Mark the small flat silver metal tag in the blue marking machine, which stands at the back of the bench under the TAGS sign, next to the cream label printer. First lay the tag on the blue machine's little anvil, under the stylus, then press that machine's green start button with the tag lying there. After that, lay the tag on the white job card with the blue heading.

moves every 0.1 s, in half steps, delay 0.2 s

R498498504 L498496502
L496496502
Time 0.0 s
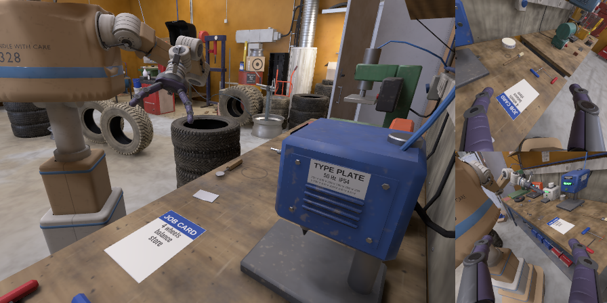C522 R329508377584538538530526408126t500426646i500574647e238486398 L459532404493552415406469488126t500575646i500426647e469515514

L486496495500502506500
L471496484501506518500
L452496475504510528500
L436494468509512537500e538482444
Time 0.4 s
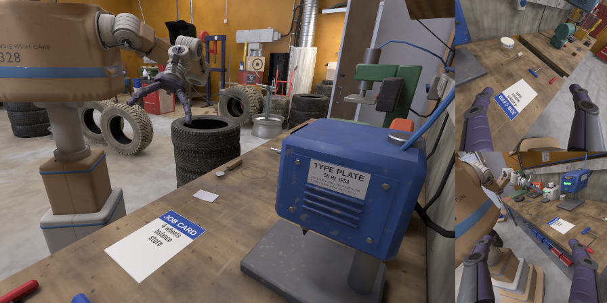C522 R329508377584538538530526408126t500426646i500574647e238486398 L457532403491552415407466489126t500575646i500426647e469514513

L424494469517514545500e543474433
L420496472527514550500e547458425
L421500482538510553500e549438423
L432504493549504549500e545424423
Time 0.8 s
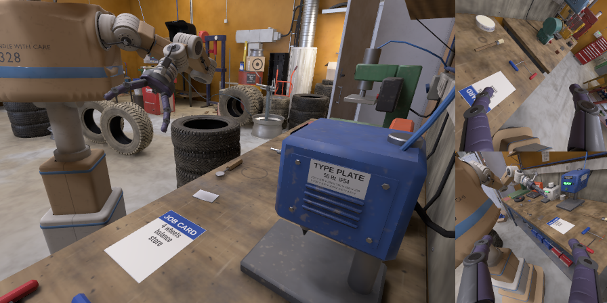C522 R329508377584538538529526408126t500426646i500574647e238486398 L443532397469554422419442493126t500575646i500426647e476511503

L453508507561496546500e539406427
L483510517569482539500e529392436
L516508527576466531500e520376449
L552502534577452523500e506362472
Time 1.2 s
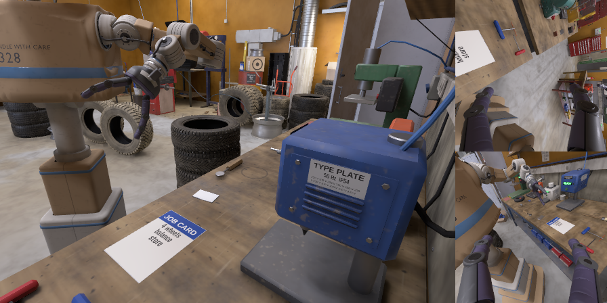C522 R329508377584538538529526408126t500426646i500574647e238486398 L431534396448565445443425466126t500575646i500426647e485496488

R498498504 L583492544577436517500e493354491
L609476552571420513500e477360510
L620458558561410510500e466374528
L628446567553404510500e455384539
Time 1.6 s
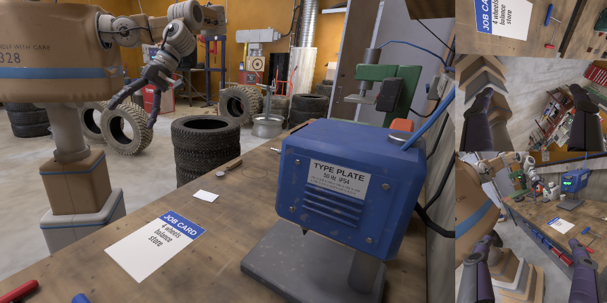C522 R329508377584538538529526408126t500426646i500574647e238486399 L443534403453581465477451416126t500575646i500426647e487470481

L621438573543404511500e451406547
L613432576533404512500e448422551
L597432577523410512500e450440553
L577440572515424511500e455454547
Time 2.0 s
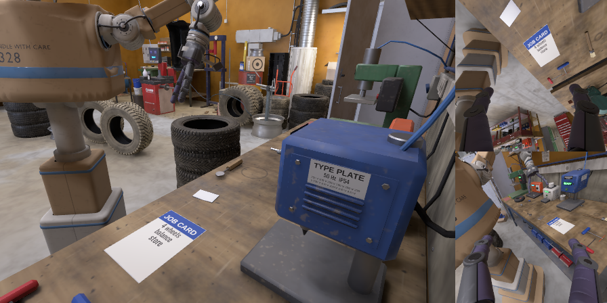C522 R329508377584538538530526408126t500426646i500574647e238486399 L470523416468590469543484411126t500575646i500426647e478447491

L560450564511436511500e461466537
L541462551507452511500e470476526
L524474534504470506500e481486517
L509486519502486502500
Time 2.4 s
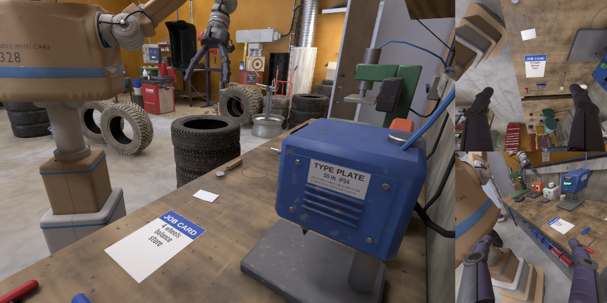C522 R329508377584538538530526408126t500426646i500574647e238486398 L486512429479591464583498445126t500575646i500426647e469437502

hold
hold
hold
hold
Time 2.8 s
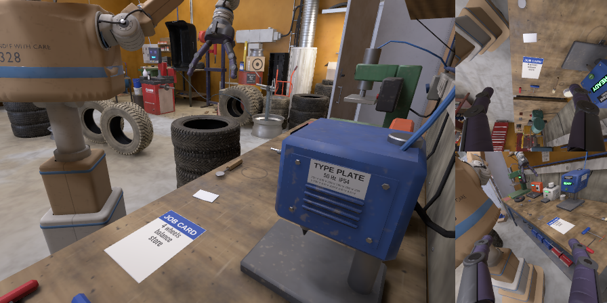C522 R329508377584538538530526408126t500426646i500574647e238486398 L489509433480591463588500453126t500575646i500426647e466435505

hold
L494496504
L494494504
hold
hold
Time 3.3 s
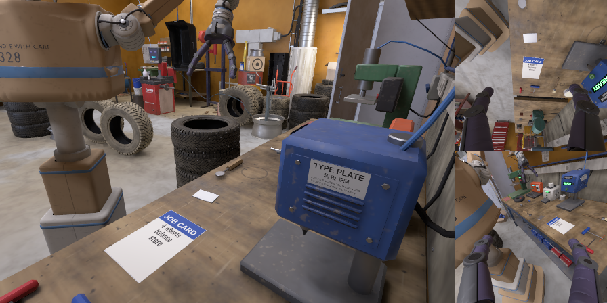C522 R329508377584538538530526408126t500426646i500574647e238486398 L488509433480591463588500453126t500575646i500426647e465435505

hold
R498500502 L498500502
R498504502e506510496 L498504502e502508496
R498512504e506522496 L498512504e502518498
R498522504e506532496 L496520504e502528498
R498530504e508540497 L496528502e504536498
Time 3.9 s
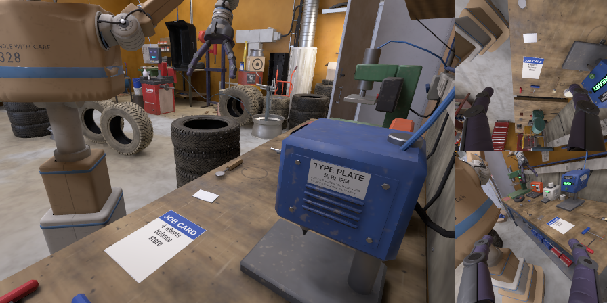C522 R329509377584538538530526408126t500426646i500574647e239486398 L488510433480591463588500453126t500575646i500426647e466436505

R498536502e508546497 L498536502e504542498
R498544502e508552497 L498544502e504548498
R498552504e508556497 L498552502e506552498
R498552504e506554498 L498550502e506550498
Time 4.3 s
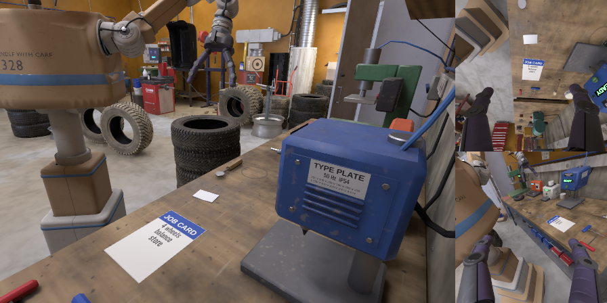C522 R329515377584538538529526408126t500426646i500574647e240495398 L488516433480591463588500453126t500575646i500426647e466443506

R498544502e506548496 L496542504e504546498
R496540502e506546496 L496538504e502544498
R496540504e504544498 L498538502e502544496
R498542504e504546498 L498542502e502546496
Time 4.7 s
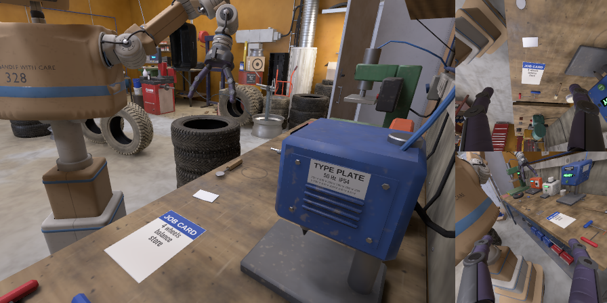C522 R329526377584538538530526408126t500426646i500574647e241506397 L488527433480591463588500453126t500575646i500426647e467453506

R498542502e504546496 L498540502e502544496
R498540502e504546496 L496538502e502544496
R498540504e504546496 L496540502e502544496
R498540504e504546496 L498540502e502544496
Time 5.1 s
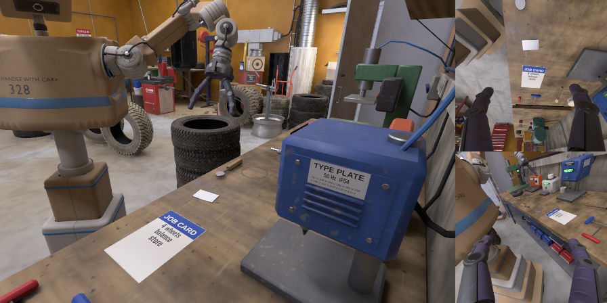C522 R329536377584538538529526408126t500426646i500574647e241516397 L488536433480591463588500453126t500575646i500426647e467463506

R498542502e504546496 L498540502e502544496
R498542502e504546496 L498540502e502544496
R498538504e504546496 L498538502e502544496
R498540504e504546496 L498540504e502544496
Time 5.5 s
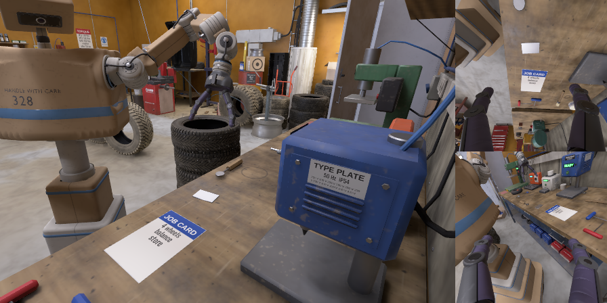C522 R329545377584538538529526408126t500426646i500574647e241526397 L488545433480591463588500453126t500575646i500426647e467472506

R498542504e504546496 L496540504e502544496
R498538502e504542496 L496536502e500542496
R498538502e502544496 L498536502e500542496
R498542502e502548496 L498542502e502546496
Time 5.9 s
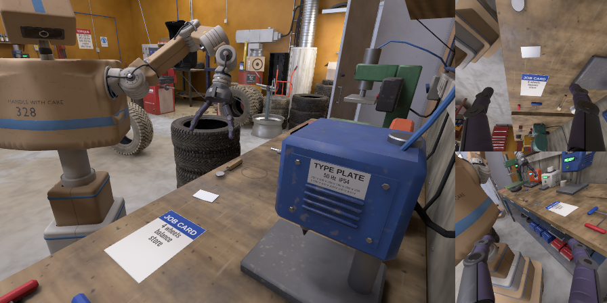C522 R329554377584538538530526408126t500426646i500574647e242536397 L488555433480591463588500453126t500575646i500426647e467481506

R498542502e504548496 L498540502e502544496
R498540502e504546496 L498540502e502544496
R498538502e502544496 L498538502e500542496
R498540504e502546496 L498540502e500544496
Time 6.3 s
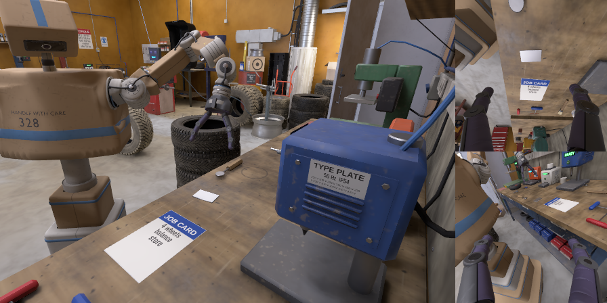C522 R329563377584538538530526408126t500426646i500574647e242546396 L488564433480591463588500453126t500575646i500426647e467491506

R496542504e502550496 L498542504e502546496
R498542502e504550496 L498540504e502544496
R498540502e504546496 L498538502e502542496
R498538502e502544496 L498536502e500542496
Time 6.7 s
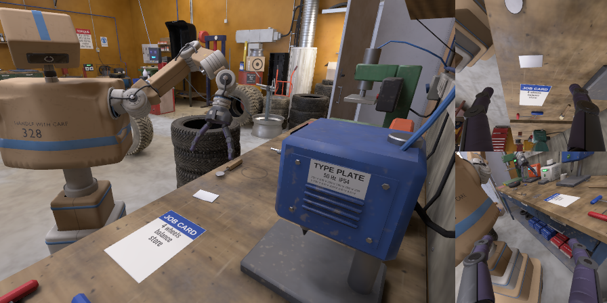C522 R329573377584538538529526408126t500426646i500574647e242559396 L488574433480591463588500453126t500575646i500426647e467502506

R498534504e500542496 L498534502e500542496
R498528504e500540496 L498528502e496538496
R498520502e500530496 L498520502e498530496
R498512502e502518496 L496510502e500520496
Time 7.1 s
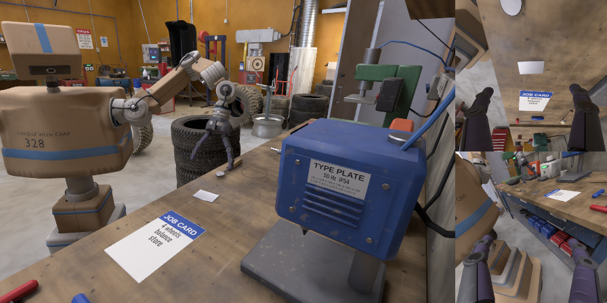C522 R329580377584538538530526408126t500426646i500574647e242566395 L488581433480591463588500453126t500575646i500426647e467509506

hold
L498500502
hold
hold
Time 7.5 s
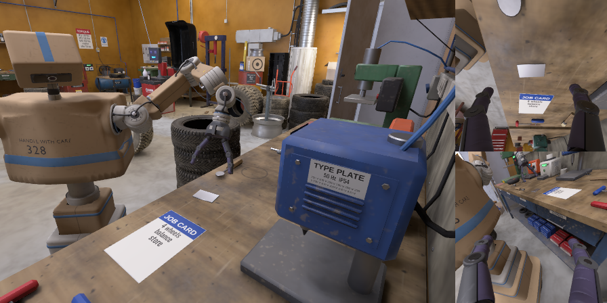C522 R329583377584538538529526408126t500426646i500574647e242570395 L488584433480591463588500453126t500575646i500426647e466513506

hold
L494516496t500495500i500505500
L491536489
L491548485500502502500t500495500i500505500
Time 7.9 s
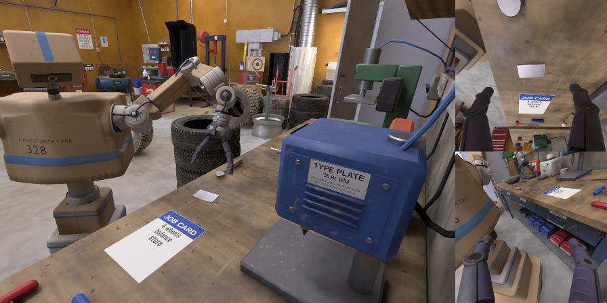C522 R329583377584538538530526408126t500426646i500574647e242570395 L488584433480591463588500453126t500575646i500426647e466513506

L491550485t500496500i500504500
L491550485t500496500i500505500
L491548487
L493536491t500497500i500504500
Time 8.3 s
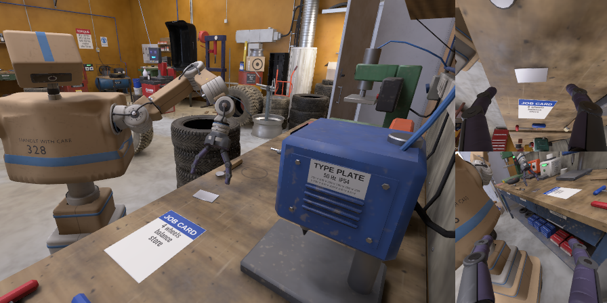C522 R329583377584538538530526408126t500426646i500574647e242570395 L487594430479591463588501452120t500568646i500432647e471518504

L492528493i500504500
L494520496t500497500i500504500
L496520498t500497500i500504500
L496518498t500497500i500504500
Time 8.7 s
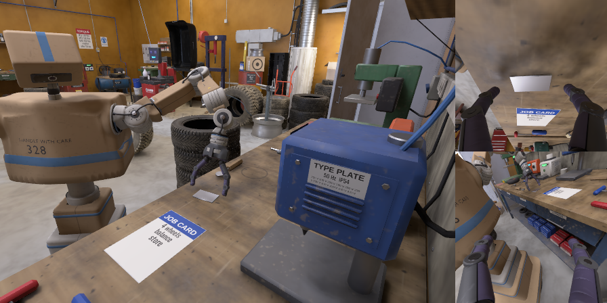C522 R329583377584538538530526408126t500426646i500574647e242570395 L486602427479590463588501452110t500564646i500438647e474522502

L496518498t500497500i500504500
L496510500t500501500i500504500
Lt500502500i500505500
Li500506500
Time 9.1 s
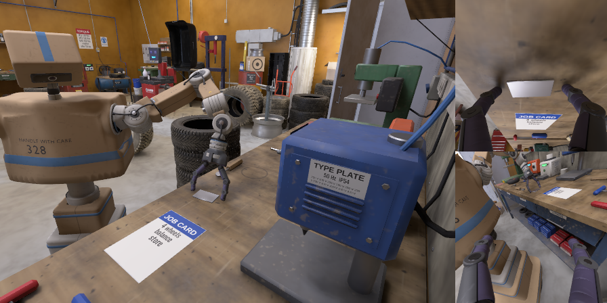C522 R329583377584538538530526408126t500426646i500574647e242570395 L485606426479590463588500452104t500561646i500441646e475524502

Li500507501
Li500507501
Li500508501
hold
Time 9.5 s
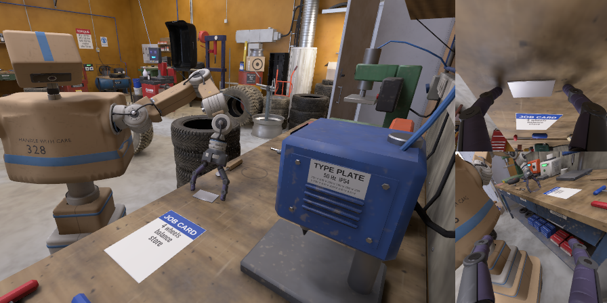C522 R329583377584538538530526408126t500426646i500574647e242570395 L485606426479590463588500452104t500563646i500443645e476524501

hold
Lt500488501i500517501
Lt500477501i500531499
Lt500468500i500544496
Lt500470499i500540494
L496510506502502502500t500473496i500527493
Lt500477496i500524493
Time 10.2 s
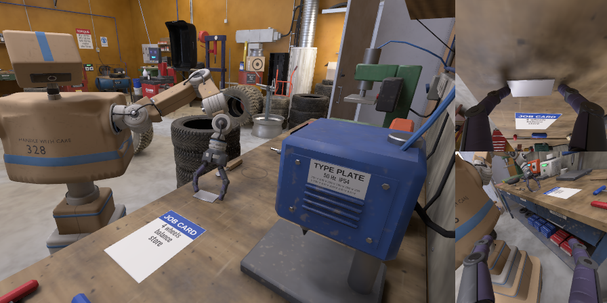C522 R329583377584538538530526408126t500426646i500574647e242570395 L485606425480590462588499452070t500551647i500465645e476524501

Lt500476496i500524493
Li500525493
hold
hold
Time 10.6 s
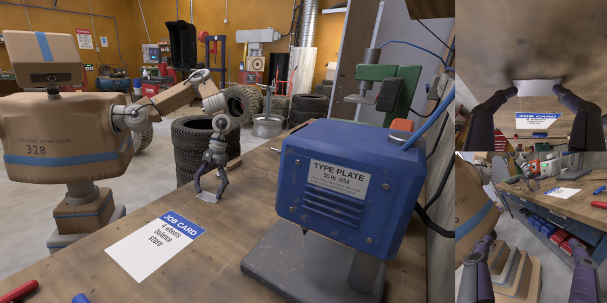C522 R329583377584538538530526408126t500426646i500574647e242570395 L485606426479590462587500452059t500545646i500469645e476524501

L498484506
L498456502502498500500
L507424486498490498500
L516414475494480498500
L527434464490472499500
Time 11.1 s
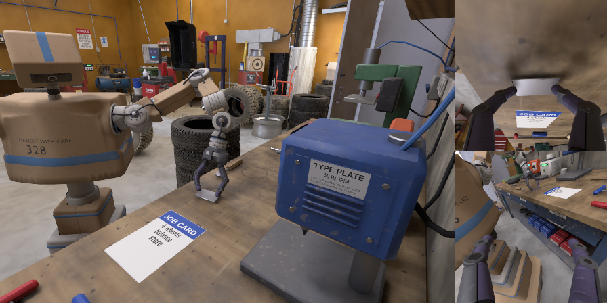C522 R329583377584538538530526408126t500426646i500574647e242570395 L485602426479590463588500452059t500543646i500468646e475522502

L533466456488466499500
L535486452490464499500
L536492450488464499500
L536496450488462499500
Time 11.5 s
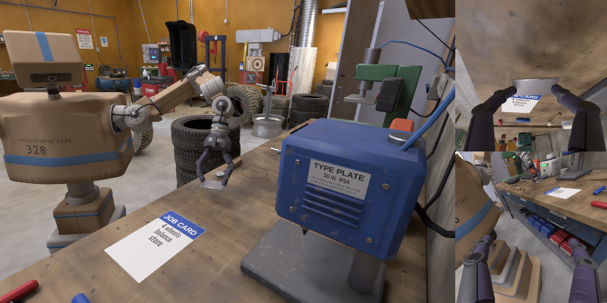C522 R329583377584538538530526408126t500426646i500574647e242570395 L491590418488588455595497469059t500543646i500467646e474520501

L536496450488462497500
L534496450488462497500
L534494450488464497500
L536496450488464497500
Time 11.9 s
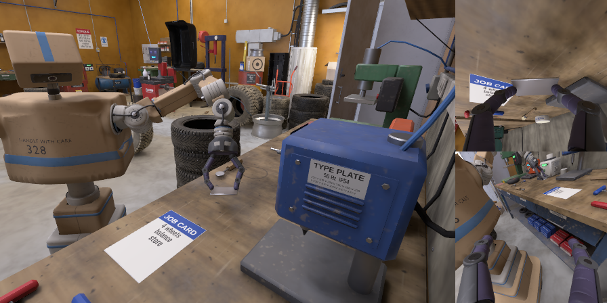C522 R329583377584538538529526408126t500426646i500574647e242570395 L500589406503584446600495499059t500543646i500467646e478525495

L535496452488462497500
L533496452488462499500
L534494450488464499500
L534496450490464497500
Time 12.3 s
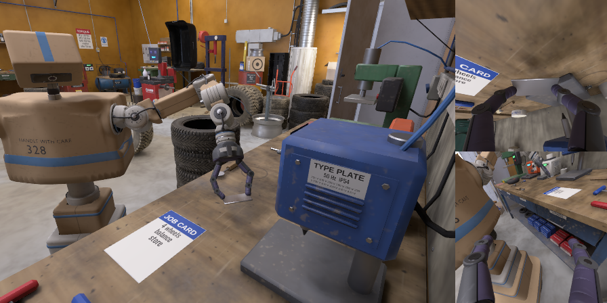C522 R329583377584538538529526408126t500426646i500574647e242570395 L508589395519580443596496527059t500543646i500467646e482528487

L536496450490462497500
L540496445488464497500
L549498435488466497500
L555506428490476497500
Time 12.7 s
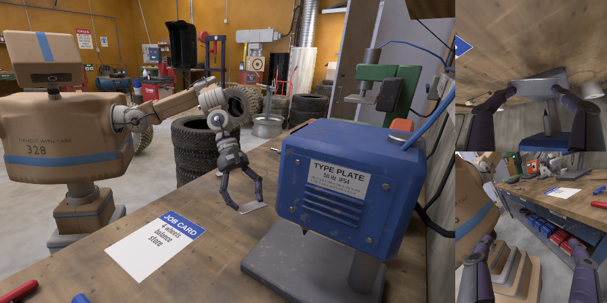C522 R329583377584538538529526408126t500426646i500574647e242570395 L515589385533576444587497548059t500543646i500467646e482528478

L562514422494486498500
L559516426496494498500
L553516433
L544516445
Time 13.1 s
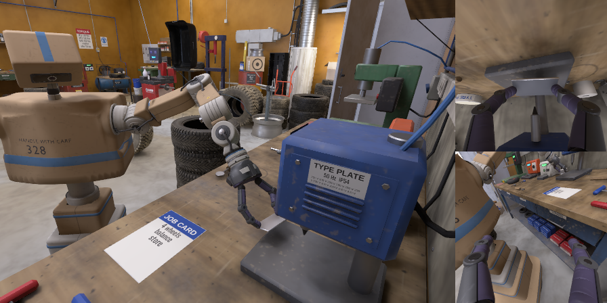C522 R329583377584538538529526408126t500426646i500574647e242570395 L528591370544573447577500564059t500543646i500467646e479526458

L535514454
L522514471
L511514485
L502508496
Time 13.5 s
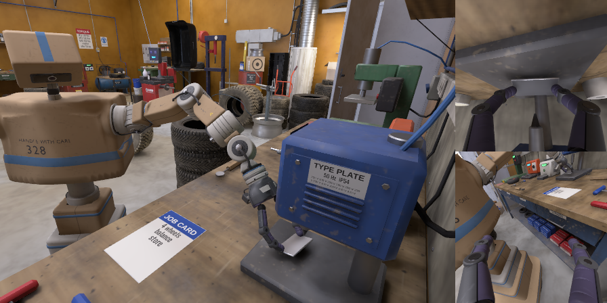C522 R329583377584538538529526408126t500426646i500574647e242570395 L538595357545572447576500565059t500543646i500467646e475533441

hold
hold
hold
hold
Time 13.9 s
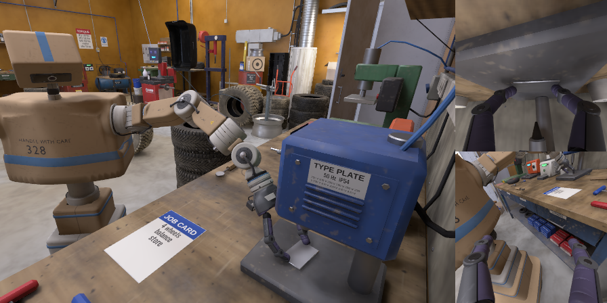C522 R329583377584538538529526408126t500426646i500574647e242570395 L540598355545572447576500565059t500543646i500467646e474537437

hold
L498494502
hold
L498494504
L498494504
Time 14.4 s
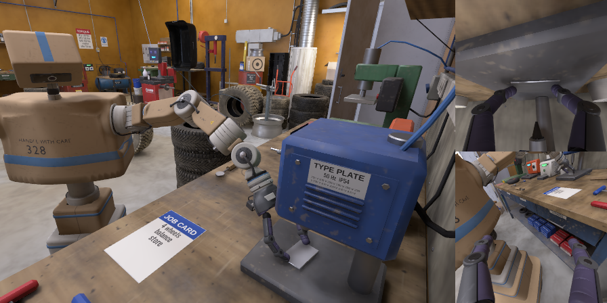C522 R329583377584538538530526408126t500426646i500574647e242570395 L540598355545572447576500565059t500543646i500467646e474537437

hold
hold
L496492504t500483498i500523494
L496490504t500500502i500501501
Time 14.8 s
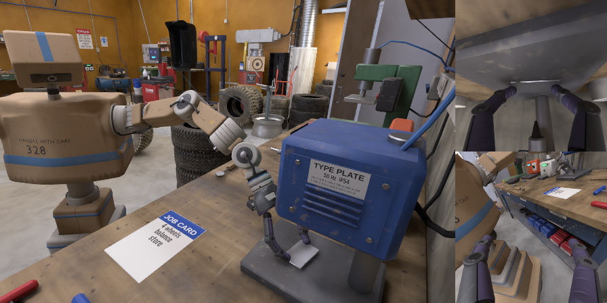C522 R329583377584538538530526408126t500426646i500574647e242570395 L540598355545572447576500565059t500543646i500467646e474537437

L498488504t500517502i500475502
L496488506t500523500i500466500
L483480519t500522499i500466499
L467470538500498500500t500512498i500481497
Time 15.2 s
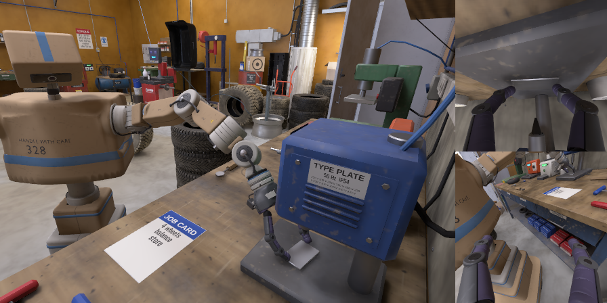C522 R329583377584538538530526408126t500426646i500574647e242570395 L540597355545572447576500565076t500550648i500458649e474536437

L456454555496492498500t500506499
L453442567494486496500i500498499
L459432571493482491500
L469426570493480489500
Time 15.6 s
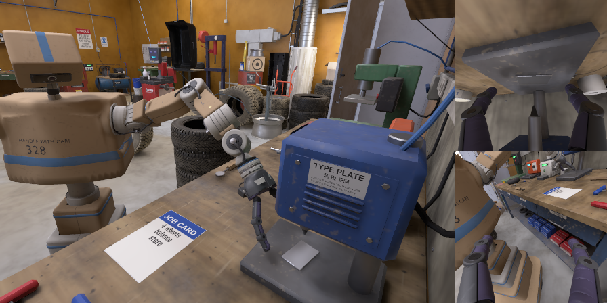C522 R329583377584538538530526408126t500426646i500574647e242570395 L534590363548570447574501567119t500568646i500432647e476529448

L484416561493476489500
L500408552493476489500
L515404541493476489500
L524410532493478489500
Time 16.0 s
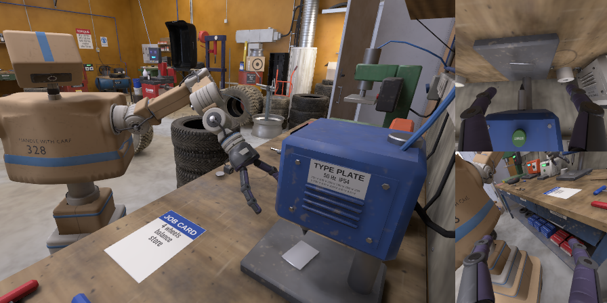C522 R329583377584538538530526408126t500426646i500574647e242570395 L529574376560563451563500577121t500569646i500432646e478521463

L523430522495484492500
L517450515496488494500
L509470509
hold
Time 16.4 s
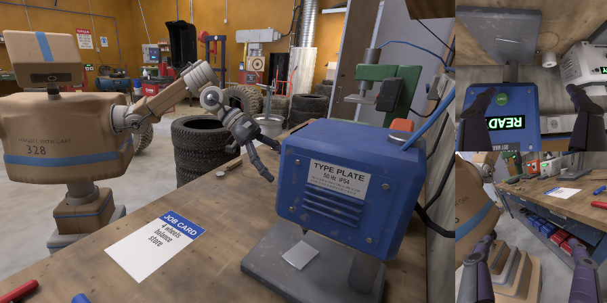C522 R329583377584538538530526408126t500426646i500574647e242570395 L534558382570557457553500585121t500569646i500432646e475515466

hold
hold
L504496496
L513496491
L515496487
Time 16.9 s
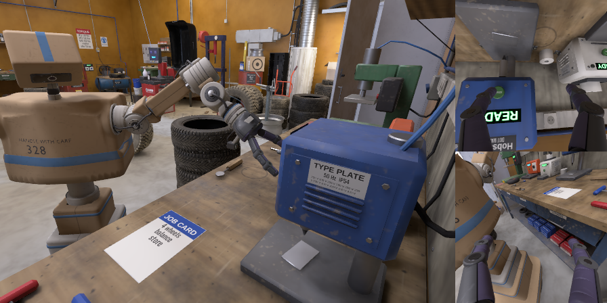C522 R329583377584538538530526408126t500426646i500574647e242570395 L535556383571556458551500586121t500569646i500432646e474514465

L517496485
L517496487
L515496489
L506496494
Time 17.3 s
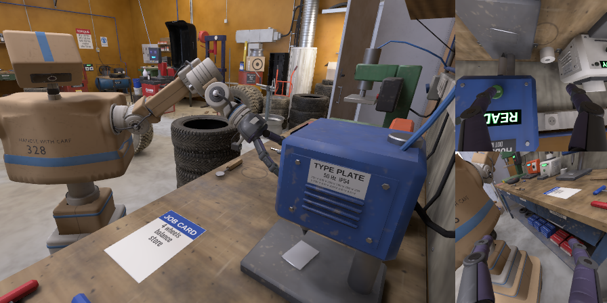C522 R329583377584538538529526408126t500426646i500574647e242570395 L539556380571556458551500586121t500569646i500432646e473514462

hold
Li500501501
hold
hold
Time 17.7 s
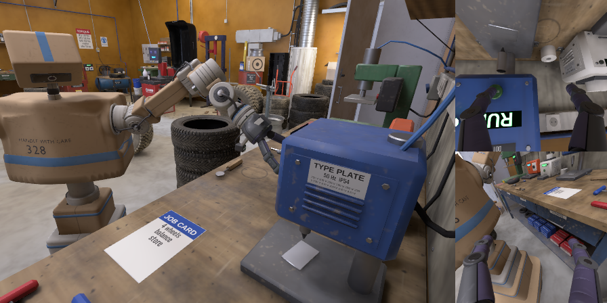C522 R329583377584538538530526408126t500426646i500574647e242570395 L540556378571556457552500586120t500569646i500432646e473515459

L483500513
L464506524500498500500i500499500
L456524523502504502500
L457540515502508504500
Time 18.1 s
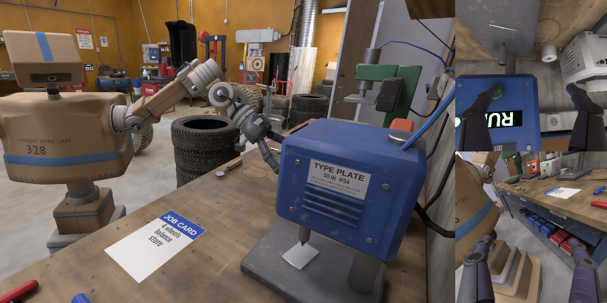C522 R329583377584538538530526408126t500426646i500574647e242570395 L539556378571556457552500585120t500569646i500433647e473514461

L468550502504510506500e509514509
L477554490504512506500e510516497
L483558483506516506500e513522491
L487558479504516506500e513526489
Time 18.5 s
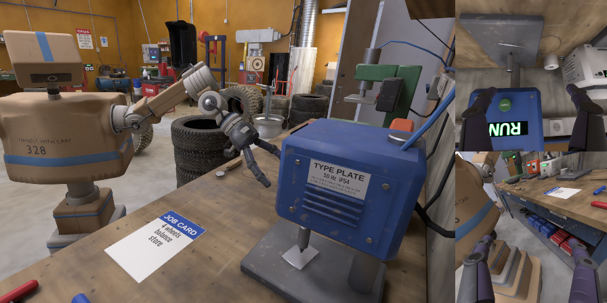C522 R329583377584538538530526408126t500426646i500574647e242570395 L531564381568558455556500583120t500569646i500432647e476516466

R498498504 L494558476506518506500
L502552472506518506500
L508546466504518506500
L515544463504518506500
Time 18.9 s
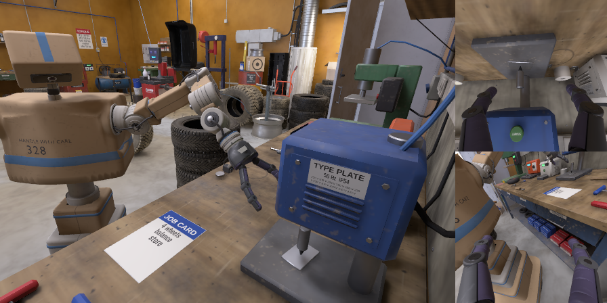C522 R329583377584538538530526408126t500426646i500574647e242570395 L529579375558563449566499575120t500569646i500432647e479523463

L514536465504516504500
L512526473504514504500
L505514486
hold
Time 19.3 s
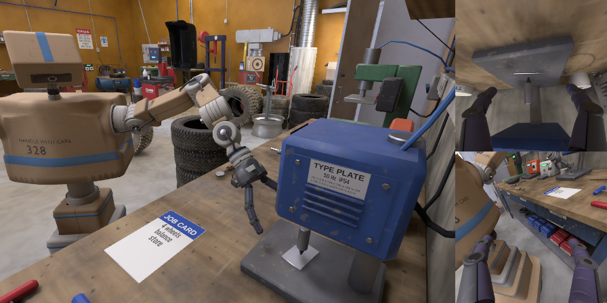C522 R329583377584538538529526408126t500426646i500574647e242570395 L532587368550567446573500568120t500569646i500432647e479526458

hold
L498494502
hold
hold
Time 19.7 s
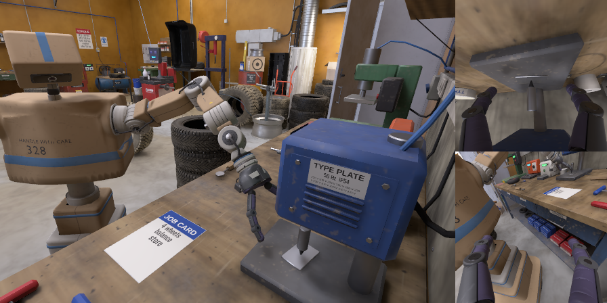C522 R329583377584538538530526408126t500426646i500574647e242571395 L533590366547568444576500565120t500569646i500432647e479527456

hold
hold
hold
hold
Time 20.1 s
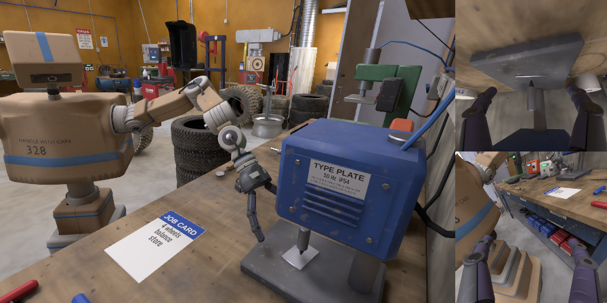C522 R329583377584538538530526408126t500426646i500574647e242571395 L533590366547568444576500565120t500569646i500432647e479527456

hold
hold
hold
hold
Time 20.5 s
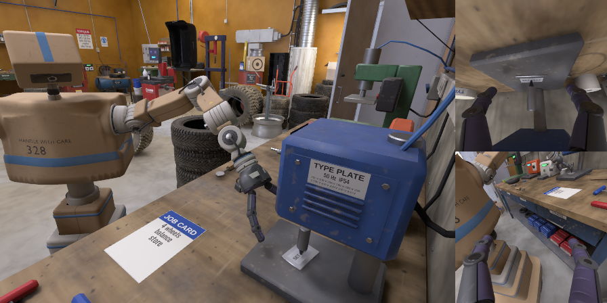C522 R329583377584538538530526408126t500426646i500574647e242571395 L533590366547568444576500565120t500569646i500432647e479527456

hold
hold
hold
hold
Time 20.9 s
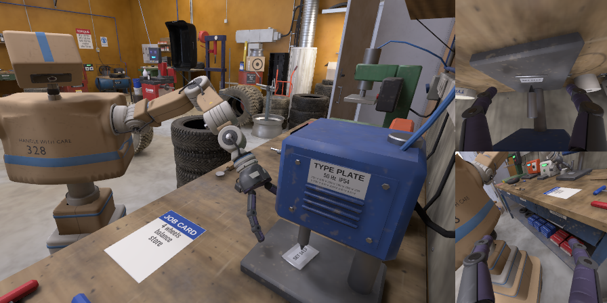C522 R329583377584538538530526408126t500426646i500574647e242571395 L533590366547568444576500565120t500569646i500432647e479527456

hold
hold
L511506489t500495500i500504500
L524516474
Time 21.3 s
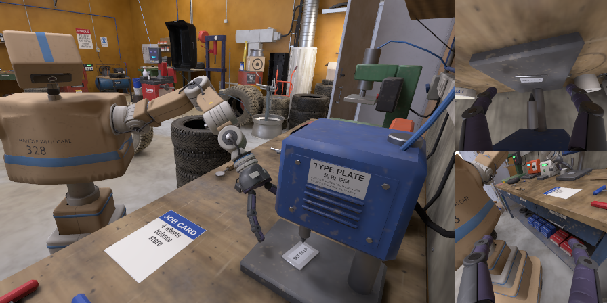C522 R329583377584538538530526408126t500426646i500574647e242571395 L533590366547568444576500565120t500569646i500432647e479527456

L531524464t500495500
L531524464t500497500i500504500
L524524472498498500500
L515522483t500498500i500504500
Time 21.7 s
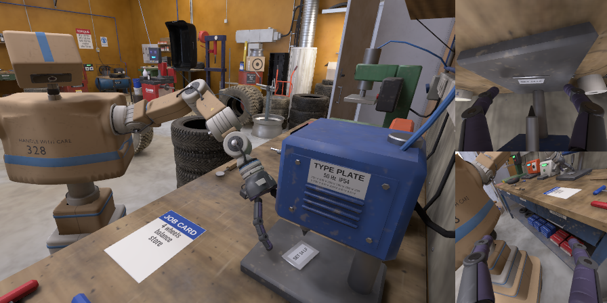C522 R329583377584538538529526408126t500426646i500574647e242570395 L537593361547568445576500565112t500564646i500436647e477530448

L509520491t500498500i500504500
L504520494t500498500
L500512500t500497500i500504500
Lt500496500i500504500
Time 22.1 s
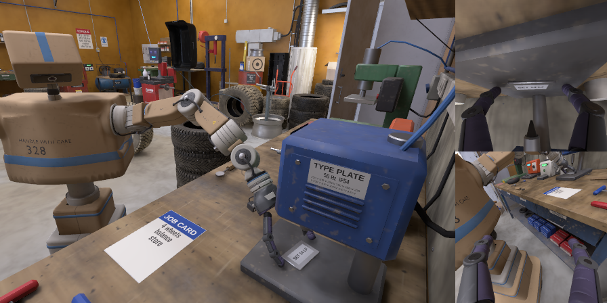C522 R329583377584538538529526408126t500426646i500574647e242571395 L541599356548568444575501566105t500561646i500440647e476537440

Lt500495500i500504500
L500510504t500494500i500505500
Lt500493501i500506500
hold
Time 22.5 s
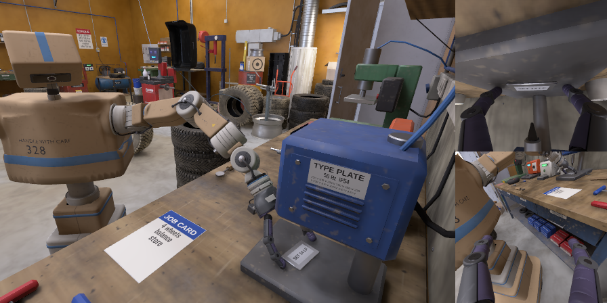C522 R329583377584538538530526408126t500426646i500574647e242570395 L542599355548567444575501566104t500562645i500441646e475538439

Lt500498501i500507501
Li500507501
Li500507501
Li500507501
hold
L502510506i500507501
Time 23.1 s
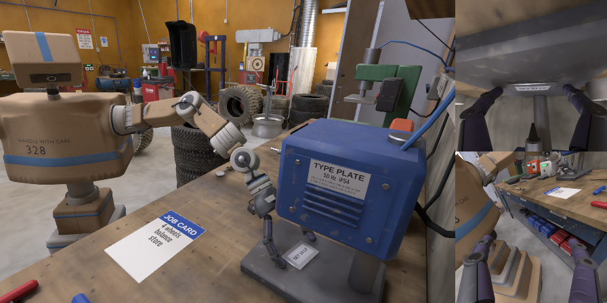C522 R329583377584538538530526408126t500426646i500574647e242570395 L541599355548567444575501566103t500563645i500444646e475538439

Li500502501
Lt500487502i500516501
Lt500477502i500531499
Lt500468500i500543495
Lt500470498i500538493
Lt500473496i500525493
L497510508t500478496i500524493
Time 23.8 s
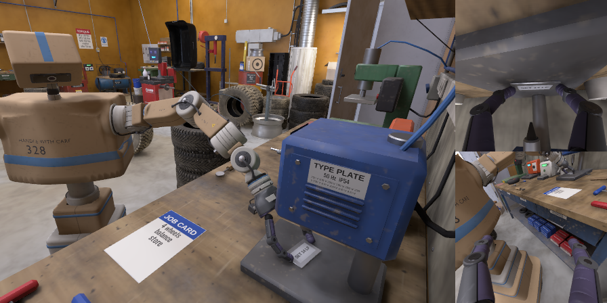C522 R329583377584538538530526408126t500426646i500574647e242570395 L542599355549567444575500566063t500547647i500468646e475538439

L489492517502500504500t500477496i500525493
L478474529t500477496i500526492
L465458546
L448454561500500500500
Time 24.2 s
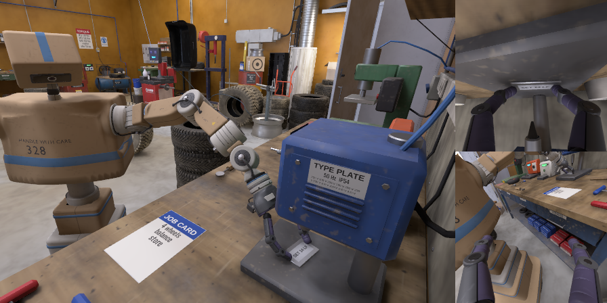C522 R329583377584538538530526408126t500426646i500574647e242570395 L541598357548568445575500566059t500543646i500467646e476537440

L431458571
L419466571504504500500
L404474555508510503500
L393482537510514505500
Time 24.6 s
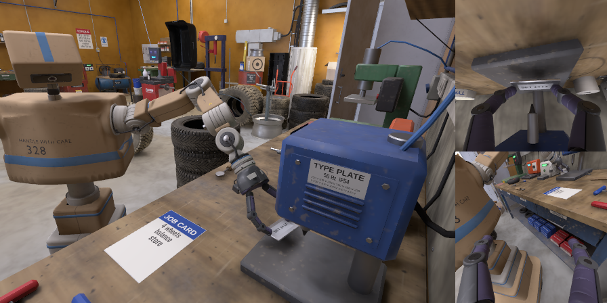C522 R329583377584538538530526408126t500426646i500574647e242571395 L529590369548568445576500565059t500543646i500467646e480528457

L387490516514518507500
L384496502515522509500
L382498494517524511500
L380500492517526511500
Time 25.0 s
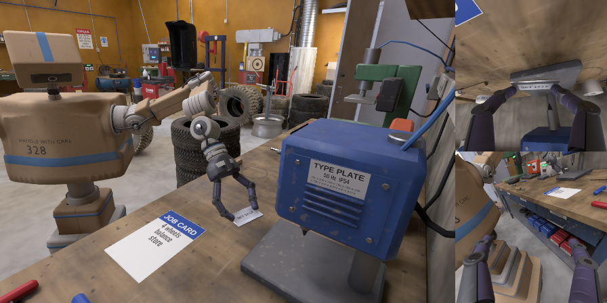C522 R329583377584538538530526408126t500426646i500574647e242570395 L508588375540573445582498557059t500543646i500467646e480524467

L382500492517526509500
L382500492515526509500
L384502492515524509500
L384510494515522509500
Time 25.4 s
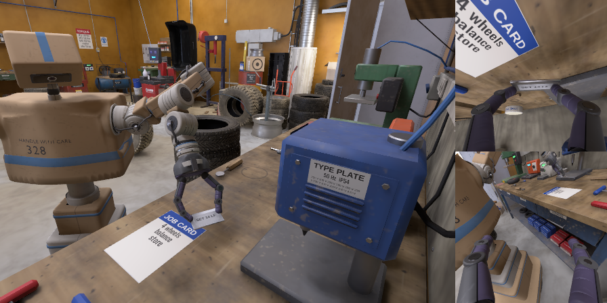C522 R329583377584538538530526408126t500426646i500574647e242570395 L484589373525582448591498541059t500543646i500467646e475517462

L396530501512516507500
L415548506506510504500
L443552508
L470542506
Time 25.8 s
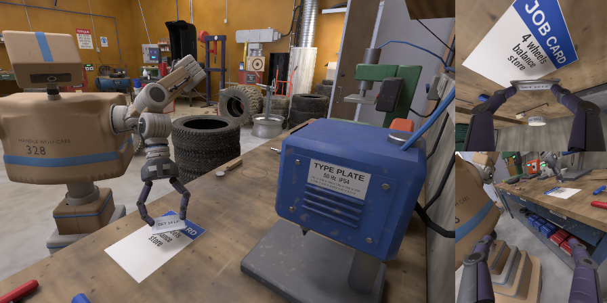C522 R329583377584538538530526408126t500426646i500574647e242570395 L461594372515587453596499529059t500543646i500467646e469512454

L486538505
L494532504
L498518504
hold
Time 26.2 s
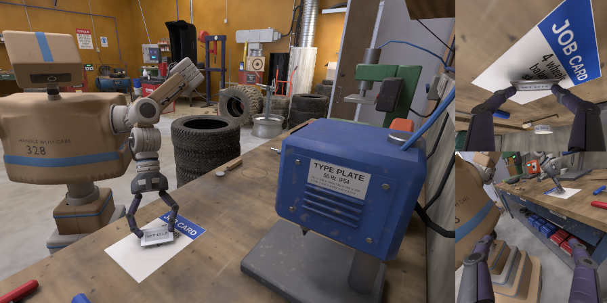C522 R329583377584538538530526408126t500426646i500574647e242570395 L455603373514587453596500528059t500543646i500467646e468514448

hold
hold
hold
hold
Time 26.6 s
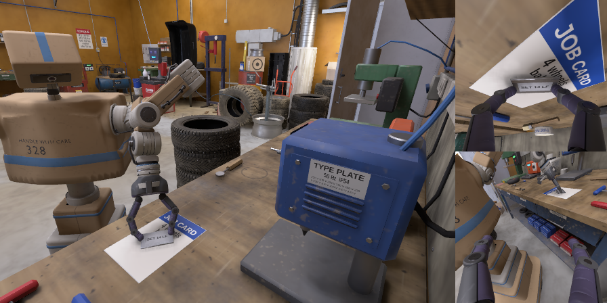C522 R329583377584538538530526408126t500426646i500574647e242571395 L455605373514587453596500528059t500543646i500467646e468515447

L502498500
hold
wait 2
L500494502t500483498i500523494
L500492502t500500503i500501502
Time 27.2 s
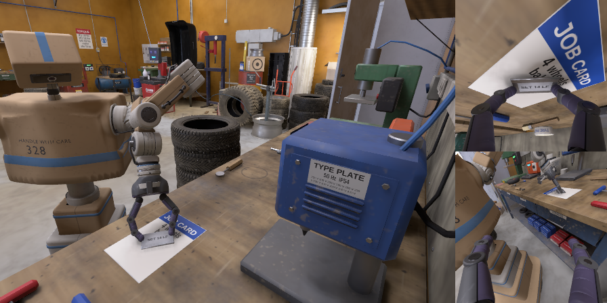C522 R329583377584538538530526408126t500426646i500574647e242571395 L455605373514587453596500528059t500543646i500467646e468515447

L500490502t500517502i500475502
L498486504t500523500i500466500
L496472506t500524498i500466498
L493456512t500513498i500481497
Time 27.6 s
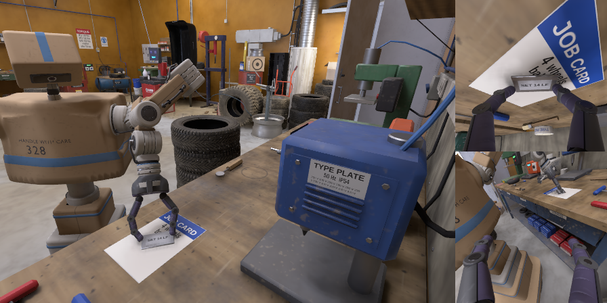C522 R329583377584538538530526408126t500426646i500574647e242571395 L455604373514587453596500528076t500550649i500458649e468515448

L490440525t500506499i500493499
L487428539
L487428545
L487434543
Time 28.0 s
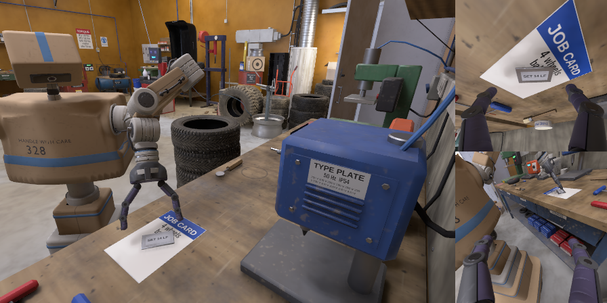C522 R329583377584538538530526408126t500426646i500574647e242571395 L454594376513587453596500528120t500568646i500432647e467511453

L490448533
L492462524t500499500
L495480514
hold
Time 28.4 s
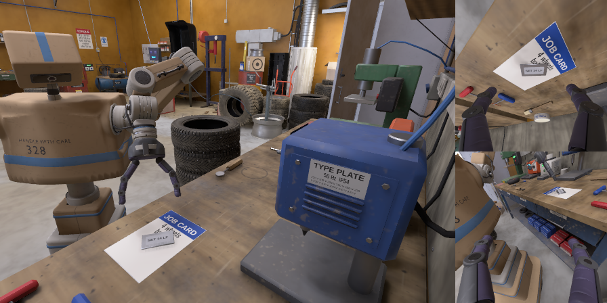C522 R329583377584538538530526408126t500426646i500574647e242570395 L452582384513587453596500528121t500569646i500432647e466506463

hold
hold
hold
L500496502
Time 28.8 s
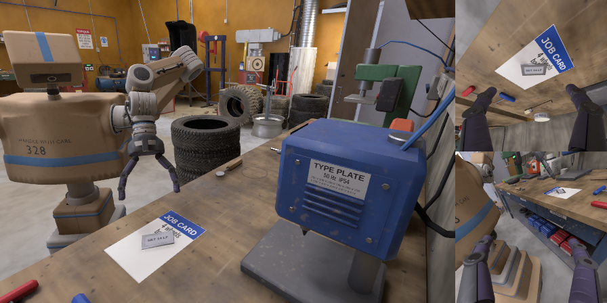C522 R329583377584538538530526408126t500426646i500574647e242570395 L451581385514587453596500528120t500568646i500432647e466505465

hold
hold
hold
hold
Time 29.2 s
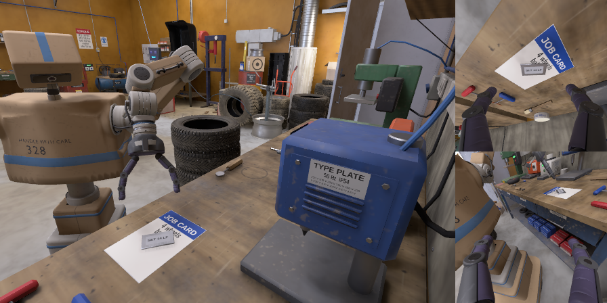C522 R329583377584538538530526408126t500426646i500574647e242570395 L451581385514587453596500528120t500568646i500432647e466505465

hold
hold
hold
hold
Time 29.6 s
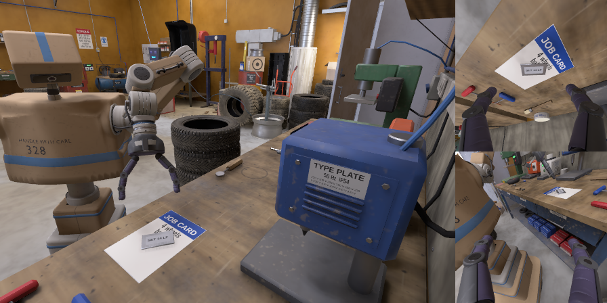C522 R329583377584538538530526408126t500426646i500574647e242570395 L451581385514587453596500528120t500568646i500432647e466505465

done
